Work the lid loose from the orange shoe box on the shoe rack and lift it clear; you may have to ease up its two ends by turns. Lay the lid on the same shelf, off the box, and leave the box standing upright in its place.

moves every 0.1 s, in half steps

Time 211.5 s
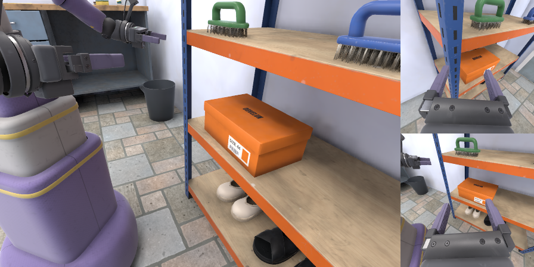C531 R464522336555512582583486446068e402477316 L470527445598514486486501401068e399482419

R498498501 L497498499
R497500499 L497500499
R497506499e503506501 L498506501e503508501
R498512501e501516502 L500512500e504516498
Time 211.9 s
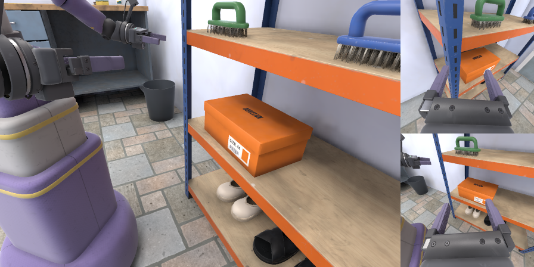C531 R464523336555513582583486446068e402478316 L470529445598514486486501401068e399482419

R498518501e499524503 L499520498e503522496
R497524499e499528503 L497526499e502528499
R497532499e501536502 L498530501e502534499
R498538501e501542502 L498536501e504540498
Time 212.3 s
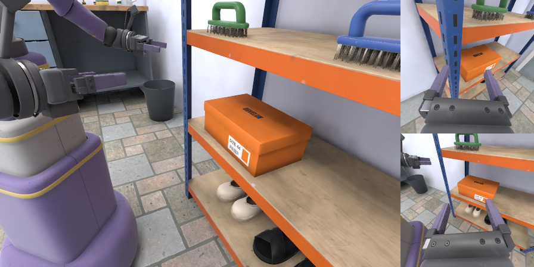C531 R464530335556513582583486446068e402484316 L470535445598514486486501401068e400488419

R498542501e505542502 L497544499e506542499
R497546499e513538500 L497548499e511540504
R497546499e515536499 L498546501e511540504
R498544501e508538498 L498544501e507540501
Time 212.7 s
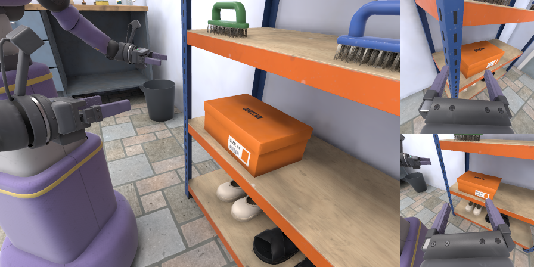C531 R464540336555512582583486446068e403493317 L470546445598514486486501401068e402498420

R500540500e500542500 L498540501e504540498
R497536499e496546502 L497538499e501540497
R497538499e496544502 L499538498e503540496
R497538499e498544501 L500538500e503540496
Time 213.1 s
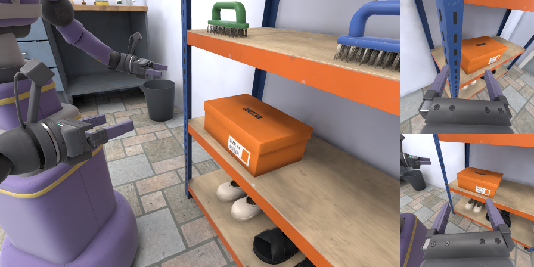C531 R464549336555513582583486446068e403503317 L470555445598514486486501401068e402507419

R497540499e501544502 L498540501e504540498
R498542501e503542501 L497542499e504540500
R498538501e498544501 L498540501e503540496
R498538501e498544501 L498540501e503540496
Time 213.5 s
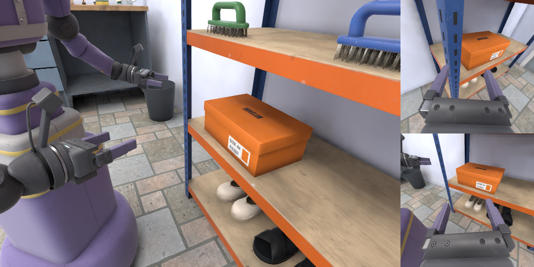C531 R464559336555513582583486446068e402513317 L470564445598514486486501401068e403516419

R498538501e498544501 L497538499e503540496
R499536498e498544501 L500536500e500540496
R497540499501500502500e501544502 L500540500e504540498
R498540501e501544502 L497540499501500502500e503540496
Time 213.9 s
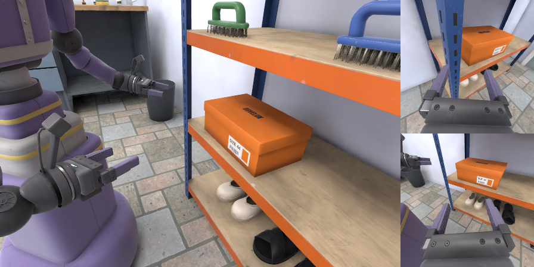C531 R464568336555513582583487446068e401523318 L470574445598515486486501401068e404525419

R498538501e498542501 L497538499e503540496
R497536499e498542501 L497538499e504540498
R497540499e503542501 L498540501e507540501
R498540501e501542502 L498538501e506540499
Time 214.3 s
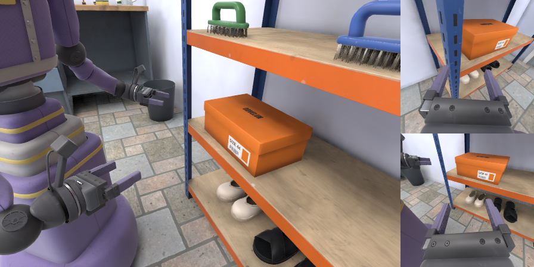C531 R464577336555513582583487446068e401533318 L469583445598515486486501401068e404534418

R498536501e498544501 L500536500e504540498
R498536501e496542502 L499536498e502540499
R500538500e500542500 L497540499e504540500
R499540498e502542499 L498542501e509540500
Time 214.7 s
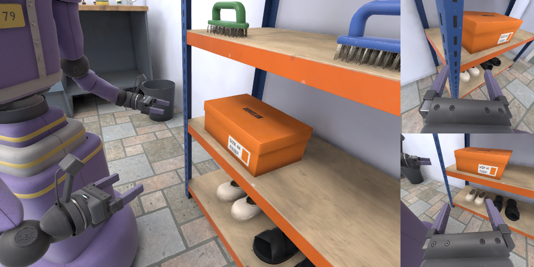C531 R464586336555513582583487446068e400543318 L469592445598515486486501401068e405543418

R497538499e500542500 L500538500e505540497
R498538501e501542502 L499536498e504540498
R498538501e501542502 L497538499e506540499
R499538498e500542500 L498540501e506540499
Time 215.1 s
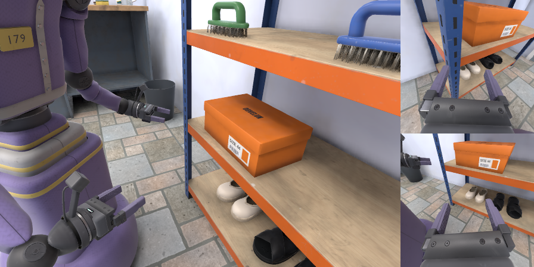C531 R464595336555513582583487446068e400552319 L469600445598515486486501401068e406552417

R499538498e498544501 L500538500e504540498
R498538501e498544501 L500538500e504540498
R498538501e500542500 L497538499e505540497
R497540499e503542501 L498540501e508540498
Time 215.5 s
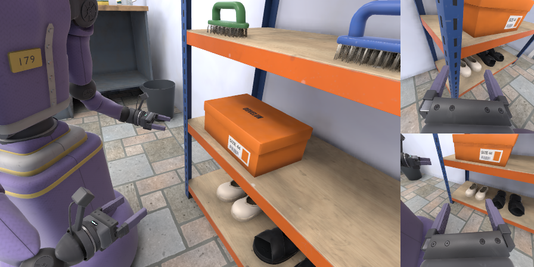C531 R464604336555513582583487446068e399562319 L469609445598515486486501401068e406561417

R499538498e503542501 L500540500e507540501
R500536500e500542500 L500536500e505540497
R500536500e500542500 L500536500e505540497
R498534501e498542501 L499534498499500498500e504540498
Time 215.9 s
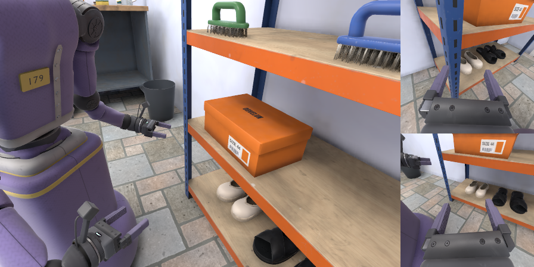C531 R464612336555513582583487446068e399571319 L470618445598515486486501401068e408569417

R498530501499500498500e495542503 L500530500e500538496
R500524500e494538501 L498524501e498534492
R500516500e497526499 L498518501e499524494
R499510498e502514499 L499510498e504514498
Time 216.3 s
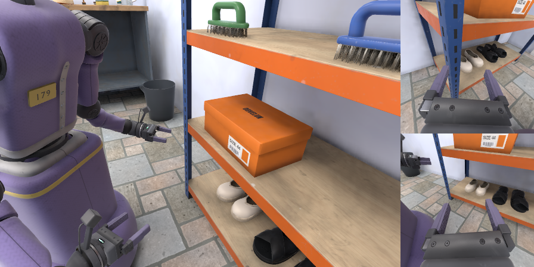C531 R464617336555513582583486446068e397579319 L470623445598515486486501401068e407577415

hold
hold
R508496507495502496500 L504498498505500502500
R516492514494502492500 L507494496509500504500
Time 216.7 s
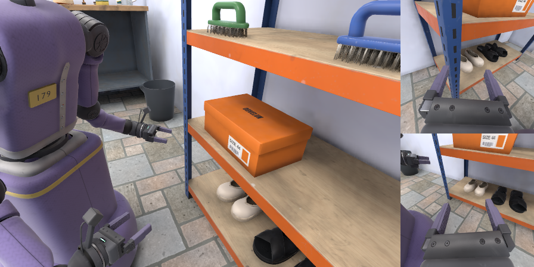C531 R466617336556513582582483446068e398580320 L471623445598516487486503401068e407577415

R512492510495502496500 L504494495e488498495
Le488496508
R505496504496500497497 L502498499503500501493e486494512
R525488519488502490500 L511490495514500506500e478492500
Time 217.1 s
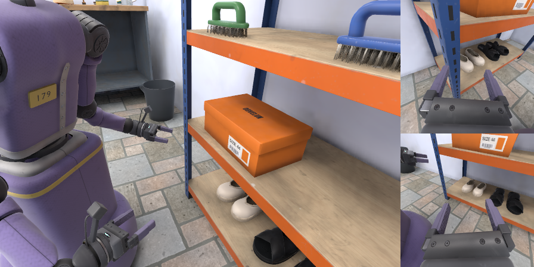C531 R468616338557515581582479446066e397580321 L472622444597519487486507401068e404576415

R540480529483504484500 L515482490521500510500e471490492
R528484519487504488500e503500505 L510488493514500506500e481492494
Re496498484 L503496496
R508494507495502496500e498498483 L503494496505500502496
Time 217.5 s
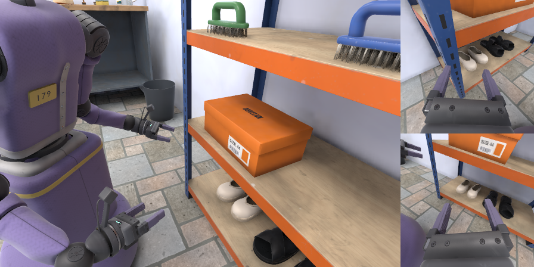C531 R473613342560517578579469447065e398580322 L474620443597524489485515402058e400575414

R531482522486504487500 L513486491517500507500
R552472532477506480497 L520480486528500511495
R557468534474508480500e517502507 L521478485532502511500
R554468531474508480500e518502504 L520478487531502509495
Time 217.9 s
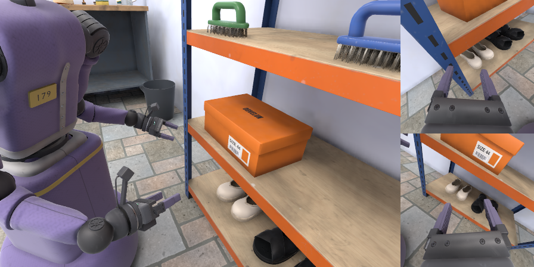C531 R484607349566521572570449450062e400580324 L478616440594533494482534408048e396573412

R552468527473508478500e522500511 L519478488532500506500
R551468526473510478496e525500510 L517478489534500505496
R550468524471510479500 L515480490533502503500
R548468523471508479500 L515480490533500503495
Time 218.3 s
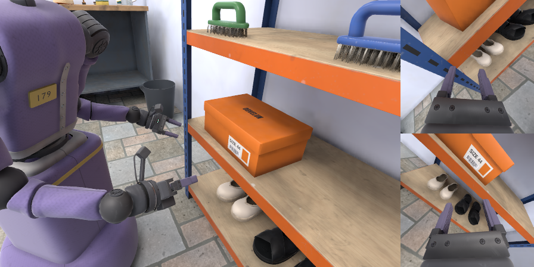C531 R496601355574523563557429459058e405581326 L482612438593538503480556419039e394572411

R546468524473506478500e531496509 L515480490533500503500
R537474519478506482500 L512482492528500502500e495496512
R517486507488504490500 L504490495515500499500e492490533
R503494501 Le493488539
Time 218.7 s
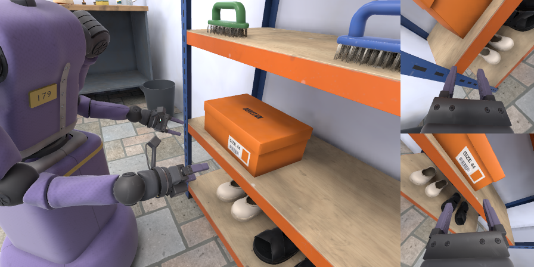C531 R503596358579523557547418467058e409580328 L485609436592537510480568430038e392570414

R500496500499500498497 L497498499502500499496e498492530
R515488508489502492500 L503492496512500501500e504506487
R531478516481504485500 L511486495523500502500e511518452
R522482513485502488500 L507490496521498501500e509510473
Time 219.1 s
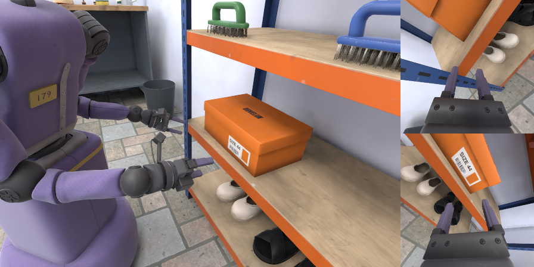C531 R507594361581522554541412474055e412580330 L486607436592537514480575437034e392571413

Le501500506
hold
Le500496518
R500496500499502498500 L500496500502500499495
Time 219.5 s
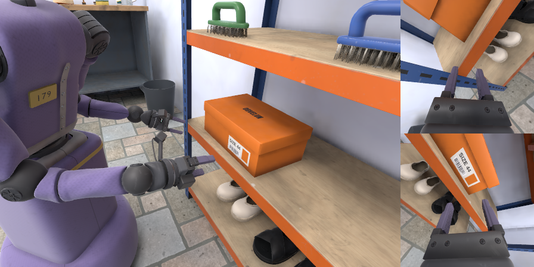C531 R507593361582522553540411476055e413579331 L486607436592536515480577439034e392570416

R513486509488502490500 L504490498513500500500
R527478518480502483500 L509484495525498501500e510514463
R522482513486502487500 L509486495518498500500e509510478
R506492504495502494500 Le503502501
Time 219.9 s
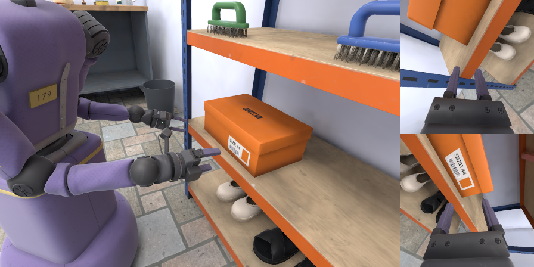C531 R512590364584519550531406484055e416579333 L488604435592534520480583448029e393571412

L499498498502500499500e502498513
L497498499e500498513
R500498500500500500497 L497498499500500500496e502498513
R512488510492500493500 L504490498512498501500e506504495
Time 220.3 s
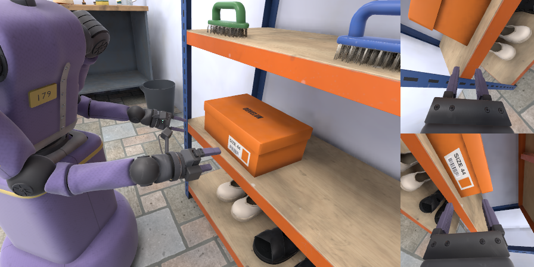C531 R512590364585519549530406486055e416578333 L488604435592534521480584450029e392570414

R523476520482502482500 L512482496525496501500e511512474
R519480515486502485500 L509484495521498501500e511510481
R507490505 L504492498509500500500e504504500
R500496500499500498500 Le502500513
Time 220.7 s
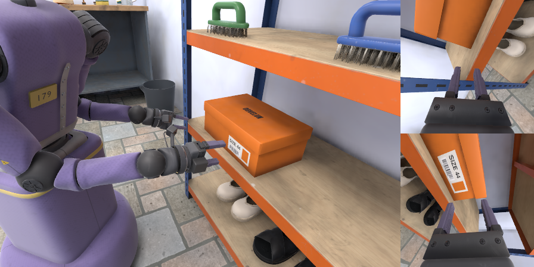C531 R516587367587516547522403493052e419577335 L490602434591532526481590460025e393572411

R504494503495500496500 L501494497504498500495e505500509
R514484513486502487500 L507484496519496502500e510506493
R520480517485502483500 L512480496525496501500e512510485
R512488510 L505488497e510506497
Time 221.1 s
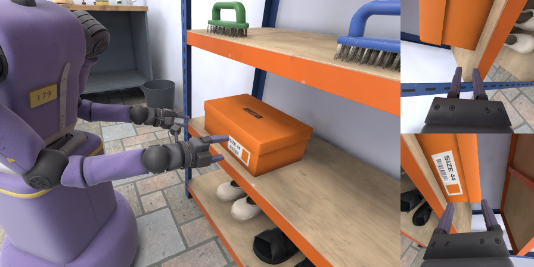C531 R519584369588512545513401501052e422576335 L492599434590529532481594471020e395572411

R501494502498500496497 L501494497504500500496e504500512
R499494503496500497497 L504490498509498500500e508504503
R505492506495500494500 L510482497521496501500e516510483
R505492506495500494500 L512480496521496503500e517512480
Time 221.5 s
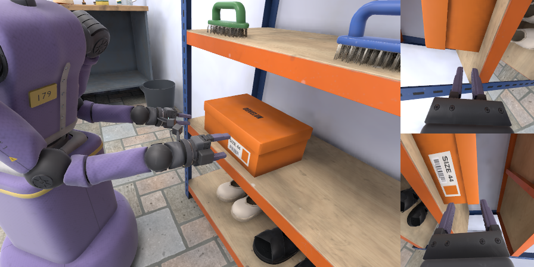C531 R520583370589510545510401504049e424576335 L493597433589526537480596480016e396573410

L509484495516496501500e513508491
L504490498511498499500
L500494500504498500497
L499498498500500500497
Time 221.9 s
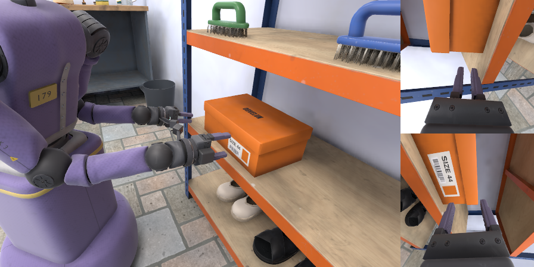C531 R521583371589510545509401505049e424576335 L494595433588524540480597486013e397574409

hold
L497498499500500500500
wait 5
R497494499
hold
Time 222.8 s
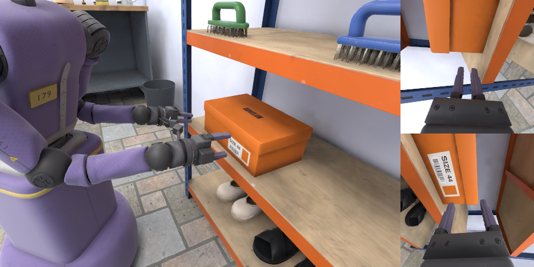C531 R521583371589510545509401505049e424576336 L494595433589524540480597486013e397574409

hold
hold
hold
Le503500519
Le503498532
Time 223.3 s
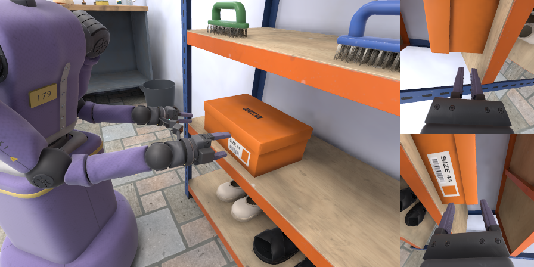C531 R520583370589510545509401505049e424576336 L494595433589524540480597486013e397574410

R509496504 L510496506
R524496512 L524496512
R539496520 L538496517500498500500e541518506
R550494528502498499500 L547496521e550520497
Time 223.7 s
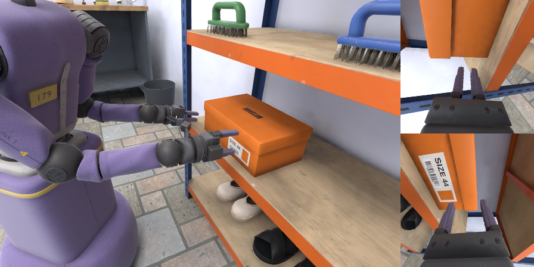C531 R528582375589510545509400504049e430572336 L501595436588524540480597485013e402576415

R547494530 L546496519e550518501
R539500519 L540496518
R526498507498502501500 L530496514
R515496495 L520496508
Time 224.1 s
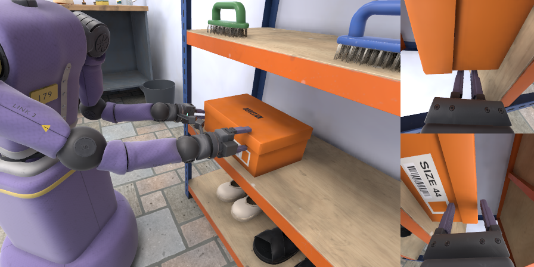C531 R536583378589510544509401505049e446560332 L510594440588524541480597485013e411578417

R503494501 L509498504
L503498501
hold
R495496498500500500460
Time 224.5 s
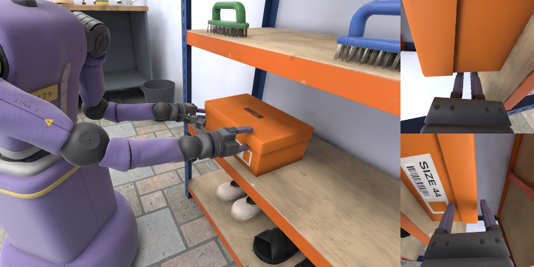C531 R537583378589510545509401505049e447558333 L511594440588524540480597485013e413578417

R495496498500500500460
R494494501500500500460
R494494501500500500460
R495496498502500499490
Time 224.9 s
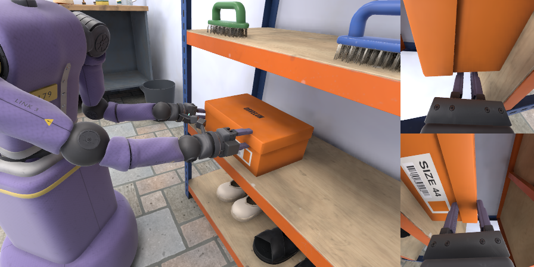C531 R537583378589510545509401505035e448558333 L511594440588524540480597485013e413578417

R495496498500500500490
R495496498500500500490
R493496499 L500498496
L502498490
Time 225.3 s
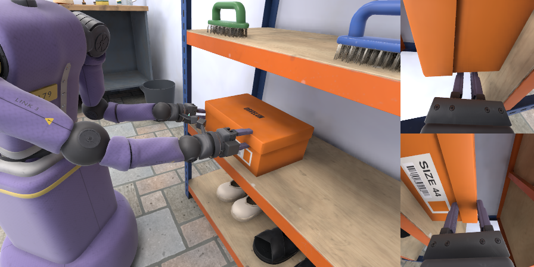C531 R537583378589510545509401505035e448558333 L511595440588524540480597485013e413578417

L504498487
L505498484e512502496
L507498483e513500503
L507498483e511500504
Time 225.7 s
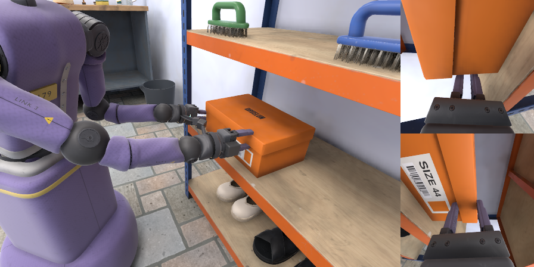C531 R537583377589510544509401505035e448558333 L512595438588524542480597486013e414579416

L505498484e508502503
L503498487499502498505
L503496487
L504494489497504499509
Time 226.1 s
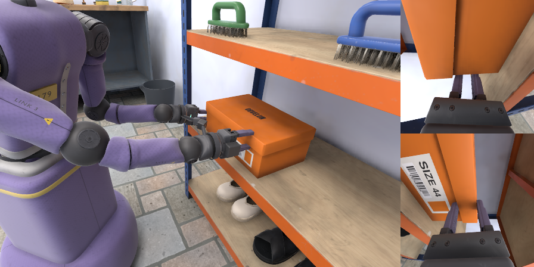C531 R538583377590510543509400505035e448558333 L512594438587524543480597486020e414579417

R490494512 L504494489
L504494489497504499506e506502495
hold
R489496510 L502494490497504499506
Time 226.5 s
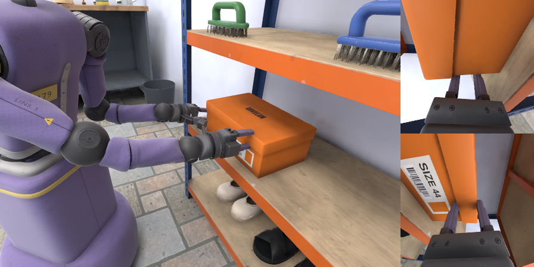C531 R538582377590510543509400504035e448558333 L512593438588524542480597486027e415579416

L502492490
R489496510 L502492490
hold
hold
L501494493
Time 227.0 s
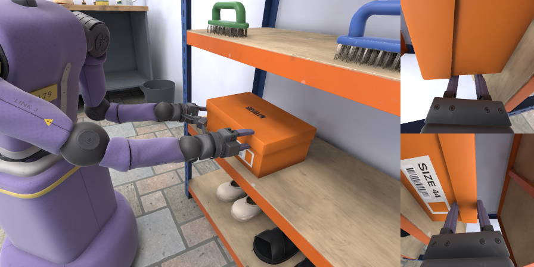C531 R538582377590510543509400504035e448558332 L512593438587524542480597486029e414579417

L497494499
L492494506
L485494510
L472496507
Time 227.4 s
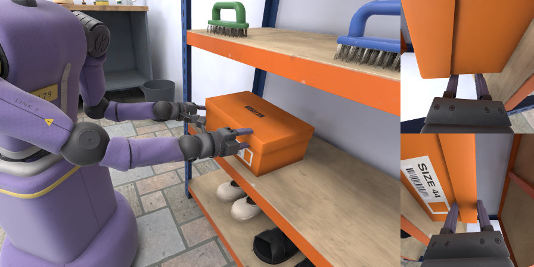C531 R537582378589510544510401503035e448558333 L511593439588524541480597486030e413578418

L460496500500502500503
L451496487501506497500
R493494499 L447494475502512495505e447486471
R489494496 L448490473504520489500
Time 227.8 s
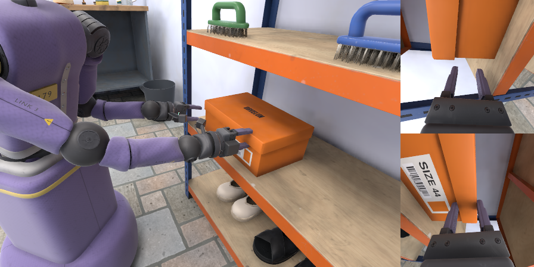C531 R537582378589510545509401505035e447558333 L501592437590522536481597487035e402575415

R484496495 L451486473504526487504
R477496494 L457484477506530486500
R472494489 L464480482508530485505
R476494488e457538522 L470476490509530487500
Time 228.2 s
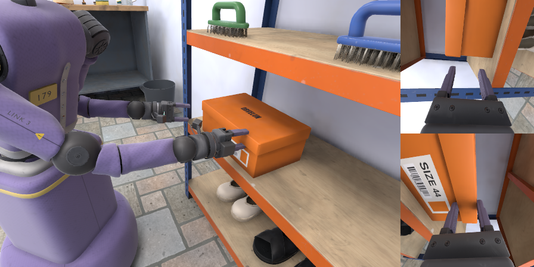C531 R533582377589510545509401505035e441565333 L491588432598511517490599495044e391570412

R481494489502500499515e469524523 L478472496508530489504
R487496493e486510512 L488472504506528495500
R494494496e496502502 L498476510504526503500e499470586
Re502498499 L500484509501520506500e505468580
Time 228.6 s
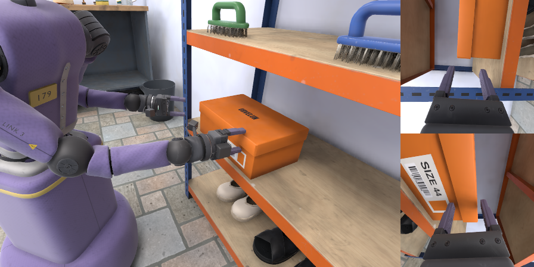C531 R531582375589510545509400505050e437568336 L488583432600508495492600501048e388564425

L500490504498512505500e508476555
R487494496 L501494502499506503500e507490528
R477494489 L500496500500502500503
R464492482
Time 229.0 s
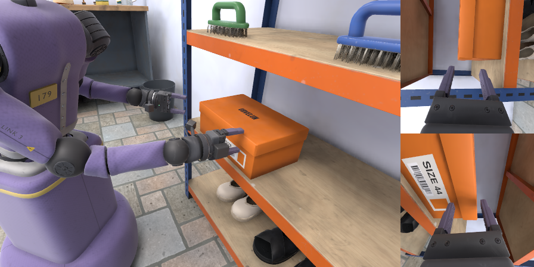C531 R529582374589510545509400504050e433570338 L489582433599510489490599501048e388561432

R456482475
R460462469e459520503
R468442467500500500500e473514491
R477426467e489508483
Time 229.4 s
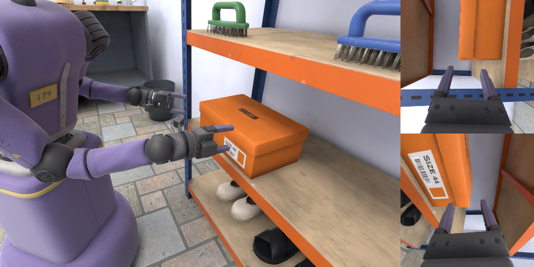C531 R521574368589510545509401505050e423575339 L489582433599510489490599501051e388561432

R483414466e504502482
R484408468e515496477
R484408468e522494473
R485410470e528490481
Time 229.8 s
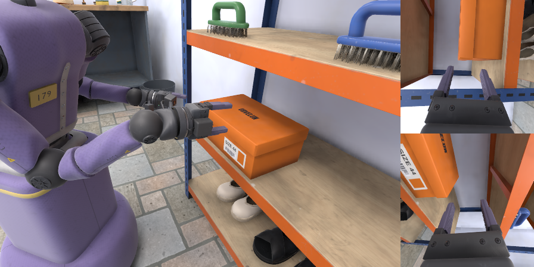C531 R517555360589510545509401505050e425575334 L489582433599510489490599501051e388561432

R485410467e533484485
R485414470e537480485
R485422471
R489440479
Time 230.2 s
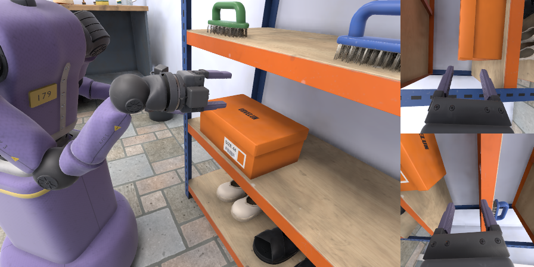C531 R514537354589510545509401505050e433571331 L489582433599510489490599501051e388561432

R493460486
R496480493
hold
R497498499
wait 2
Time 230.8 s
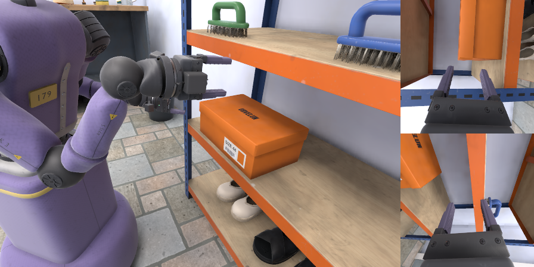C531 R514532352589510545509401505050e436570330 L489582433599510489490599501051e388561432

Le504496512
Le505492520
hold
Le506492517
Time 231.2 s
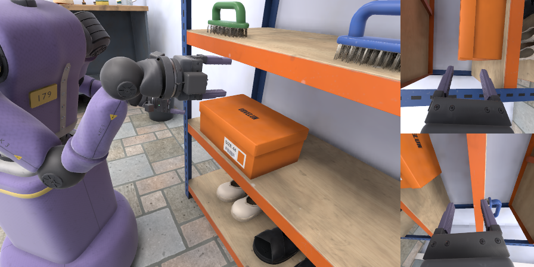C531 R514532352589510545509401505050e436570330 L489582433599510489490599501051e388559434

hold
Le509492518
Le509490522
Le508490521
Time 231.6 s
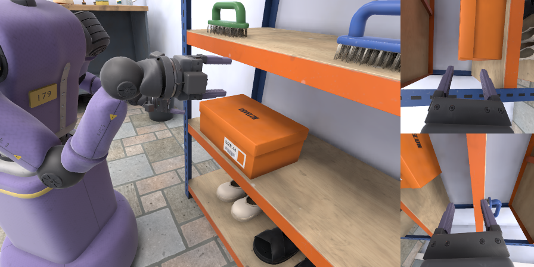C531 R514532352589510545509401505050e436570330 L489582433599510489490599501051e389557438

Le509490518
Le511488521
Le514486527
Le518482531
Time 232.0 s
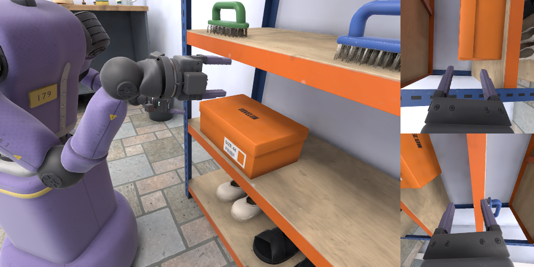C531 R514532352589510545509401505050e436570330 L489582433599510489490599501051e391553443

L499498498e524474539
Le535466547
Le544460552
Le536472536
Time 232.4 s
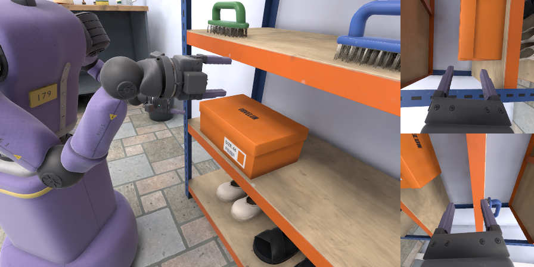C531 R514532352589510545509401505050e436570330 L489582433599510489490599501051e398545454

hold
hold
hold
L511498499
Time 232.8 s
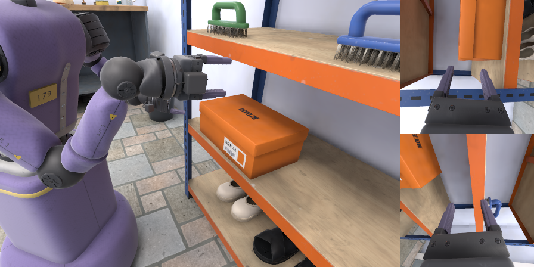C531 R514532352589510545509401505050e436570330 L489582433599510489490599501051e400544455

L525500501500498500500
L538500499
L547500496
L545498495
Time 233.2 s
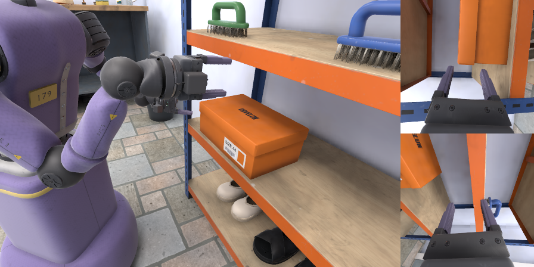C531 R514532352589510545509401505050e436570330 L497582433599510490490599501051e404550454

L534496496
L521498498
L511498499
L502498499
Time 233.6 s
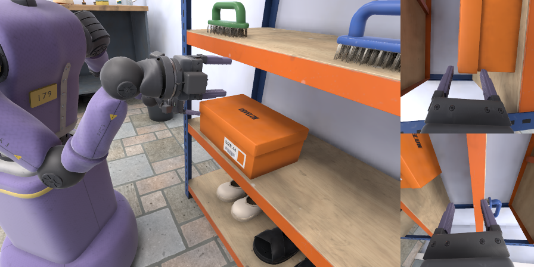C531 R514532352589510545509401505050e435570330 L503582432599510490490599501051e408553454

hold
L497498499500500500460
L498498501500500500460
L498498501502500499460
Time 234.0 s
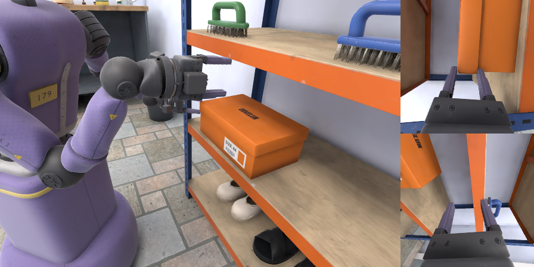C531 R514532352589510545509401505050e435570330 L503582432599510490490599501036e408553454

L497498499502500499490
L497498499500500500490
L497494499500500500490
L498488501
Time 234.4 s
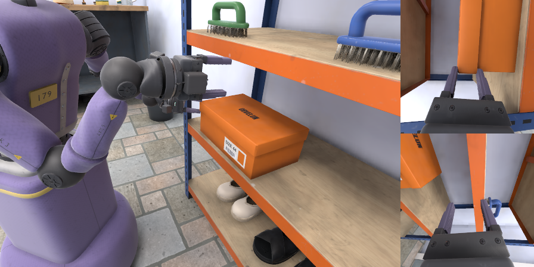C531 R514532352589510545509401505050e435570330 L503582432599510490490599501036e408553454

L499478498500500500500
L499470498
L498460501
L498452501
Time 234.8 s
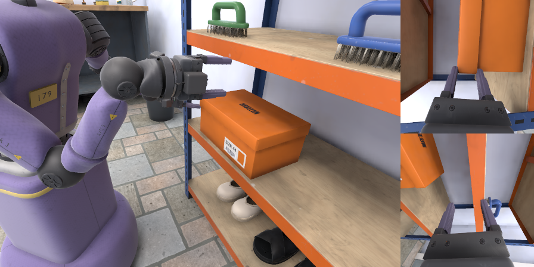C531 R514532352589510545509401505050e435570330 L503576432599511490489599501036e408549456

L499458498
L499470498
L497482499
hold
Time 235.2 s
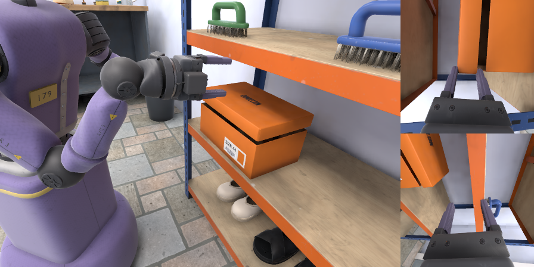C531 R514532352589510545509401505050e435570330 L503569432599511490489599502036e408544459

hold
hold
L506498481499500498500
L516498461
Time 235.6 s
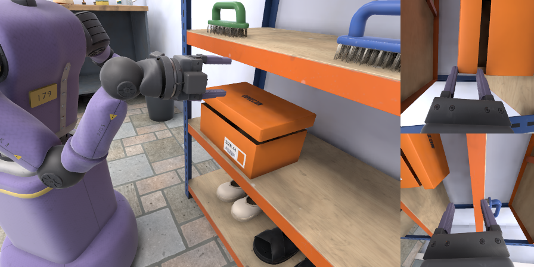C531 R514532352589510545509401505050e435570330 L505569429599510491490599501036e410544459

L524498436
L532498417500500500500
L534498409
L536496408500500500500
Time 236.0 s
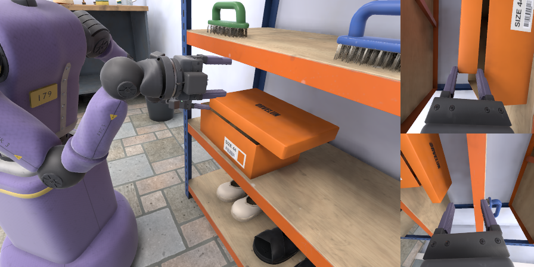C531 R514532352589510545509401505050e435570330 L512570412599511492489599501036e427550458

L537496405
L537496400
L538496398
L539496400
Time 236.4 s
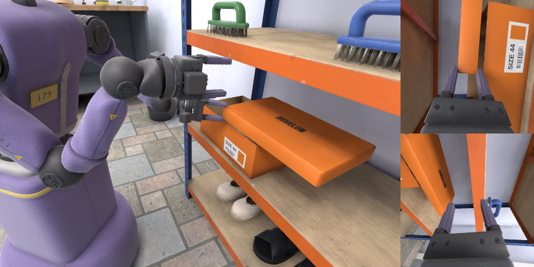C531 R514532352589510545509401505050e435570330 L522570390599511492489599502036e440566442

L537496400
L537496400499500498500
L537496400
L535496401
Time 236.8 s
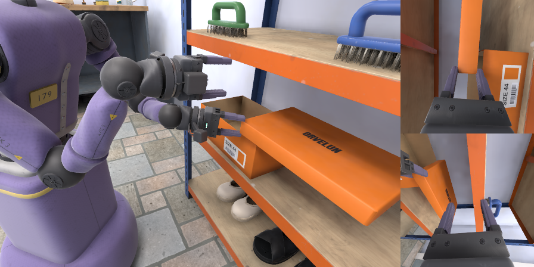C531 R514532352589510545509401505050e435570330 L531570369599511493489599502036e451573420

L534500404
L530508413
L519532436
L510558461
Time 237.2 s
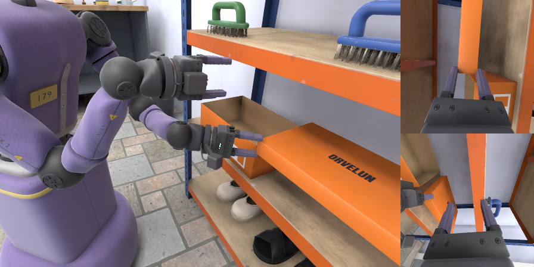C531 R514532352589510545509401505050e435570330 L537575353599510493490599502036e456571403

L503578483
L497590495
L497590499
L497584499
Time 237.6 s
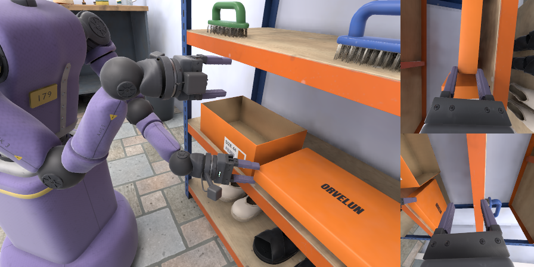C531 R514532352589510545509401505050e435570330 L538594352599510492490600501036e455571396

L496564500
L496542500
L496522502
L498510501
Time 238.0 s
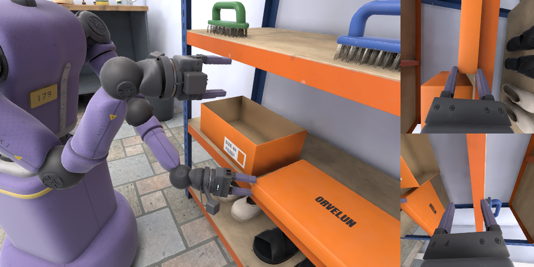C531 R514532352589510545509400505050e435570330 L538603351599509492491600501036e457569390

L498504501
L498500501503498505500
hold
hold
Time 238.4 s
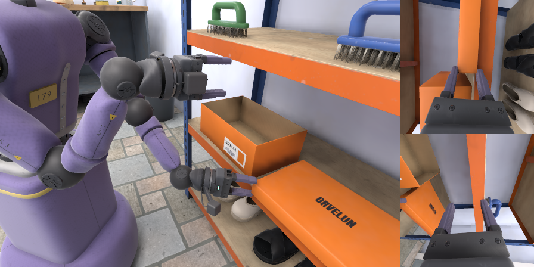C531 R514532352589510545509400505050e435570330 L538603351599510493490599501036e457568389

L496500502498500501513
R498498501
hold
hold
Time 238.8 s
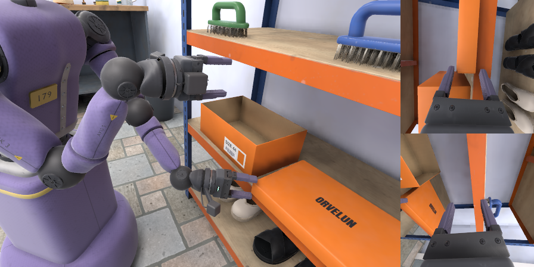C531 R514532352589510545509401505050e436570330 L538604351599510493490599501049e457568388

L495494503
L486496503
L472496503
L454494506e475524535
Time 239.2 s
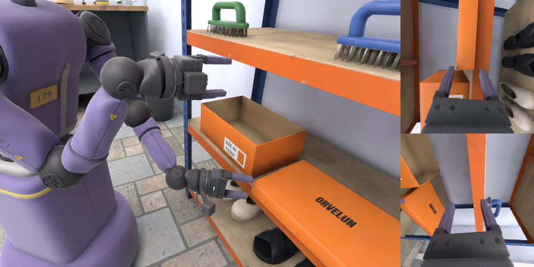C531 R514532352589510545509400505050e435570330 L534604352599511493489599501049e455570391

L437494508e466528544
L423496508
L417496509502500499500
L432496508
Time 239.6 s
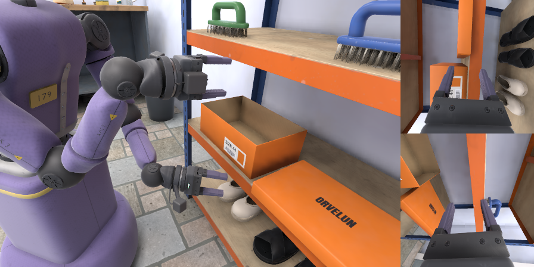C531 R514532352589510545509400505050e436570330 L517604353599511493489599501049e444577401

L453498504
L474498502
hold
L498498501
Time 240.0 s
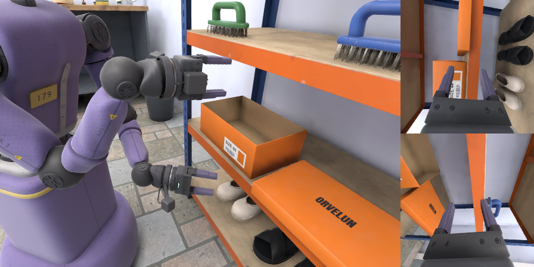C531 R514532352589510545509400505050e436570330 L512604354599511493489599501049e440579403

hold
hold
hold
hold
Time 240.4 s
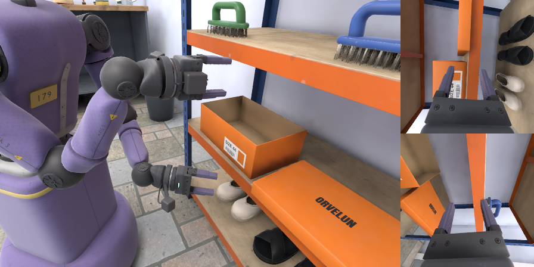C531 R514532352589510545509401505050e436570330 L513604354599511493489599501049e440579403

hold
hold
hold
hold
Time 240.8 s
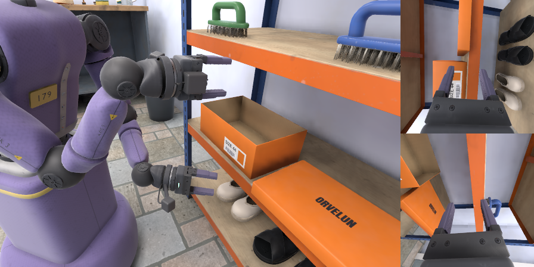C531 R514532352589510545509401505050e436570330 L513604354599511493489599501049e440579403

done
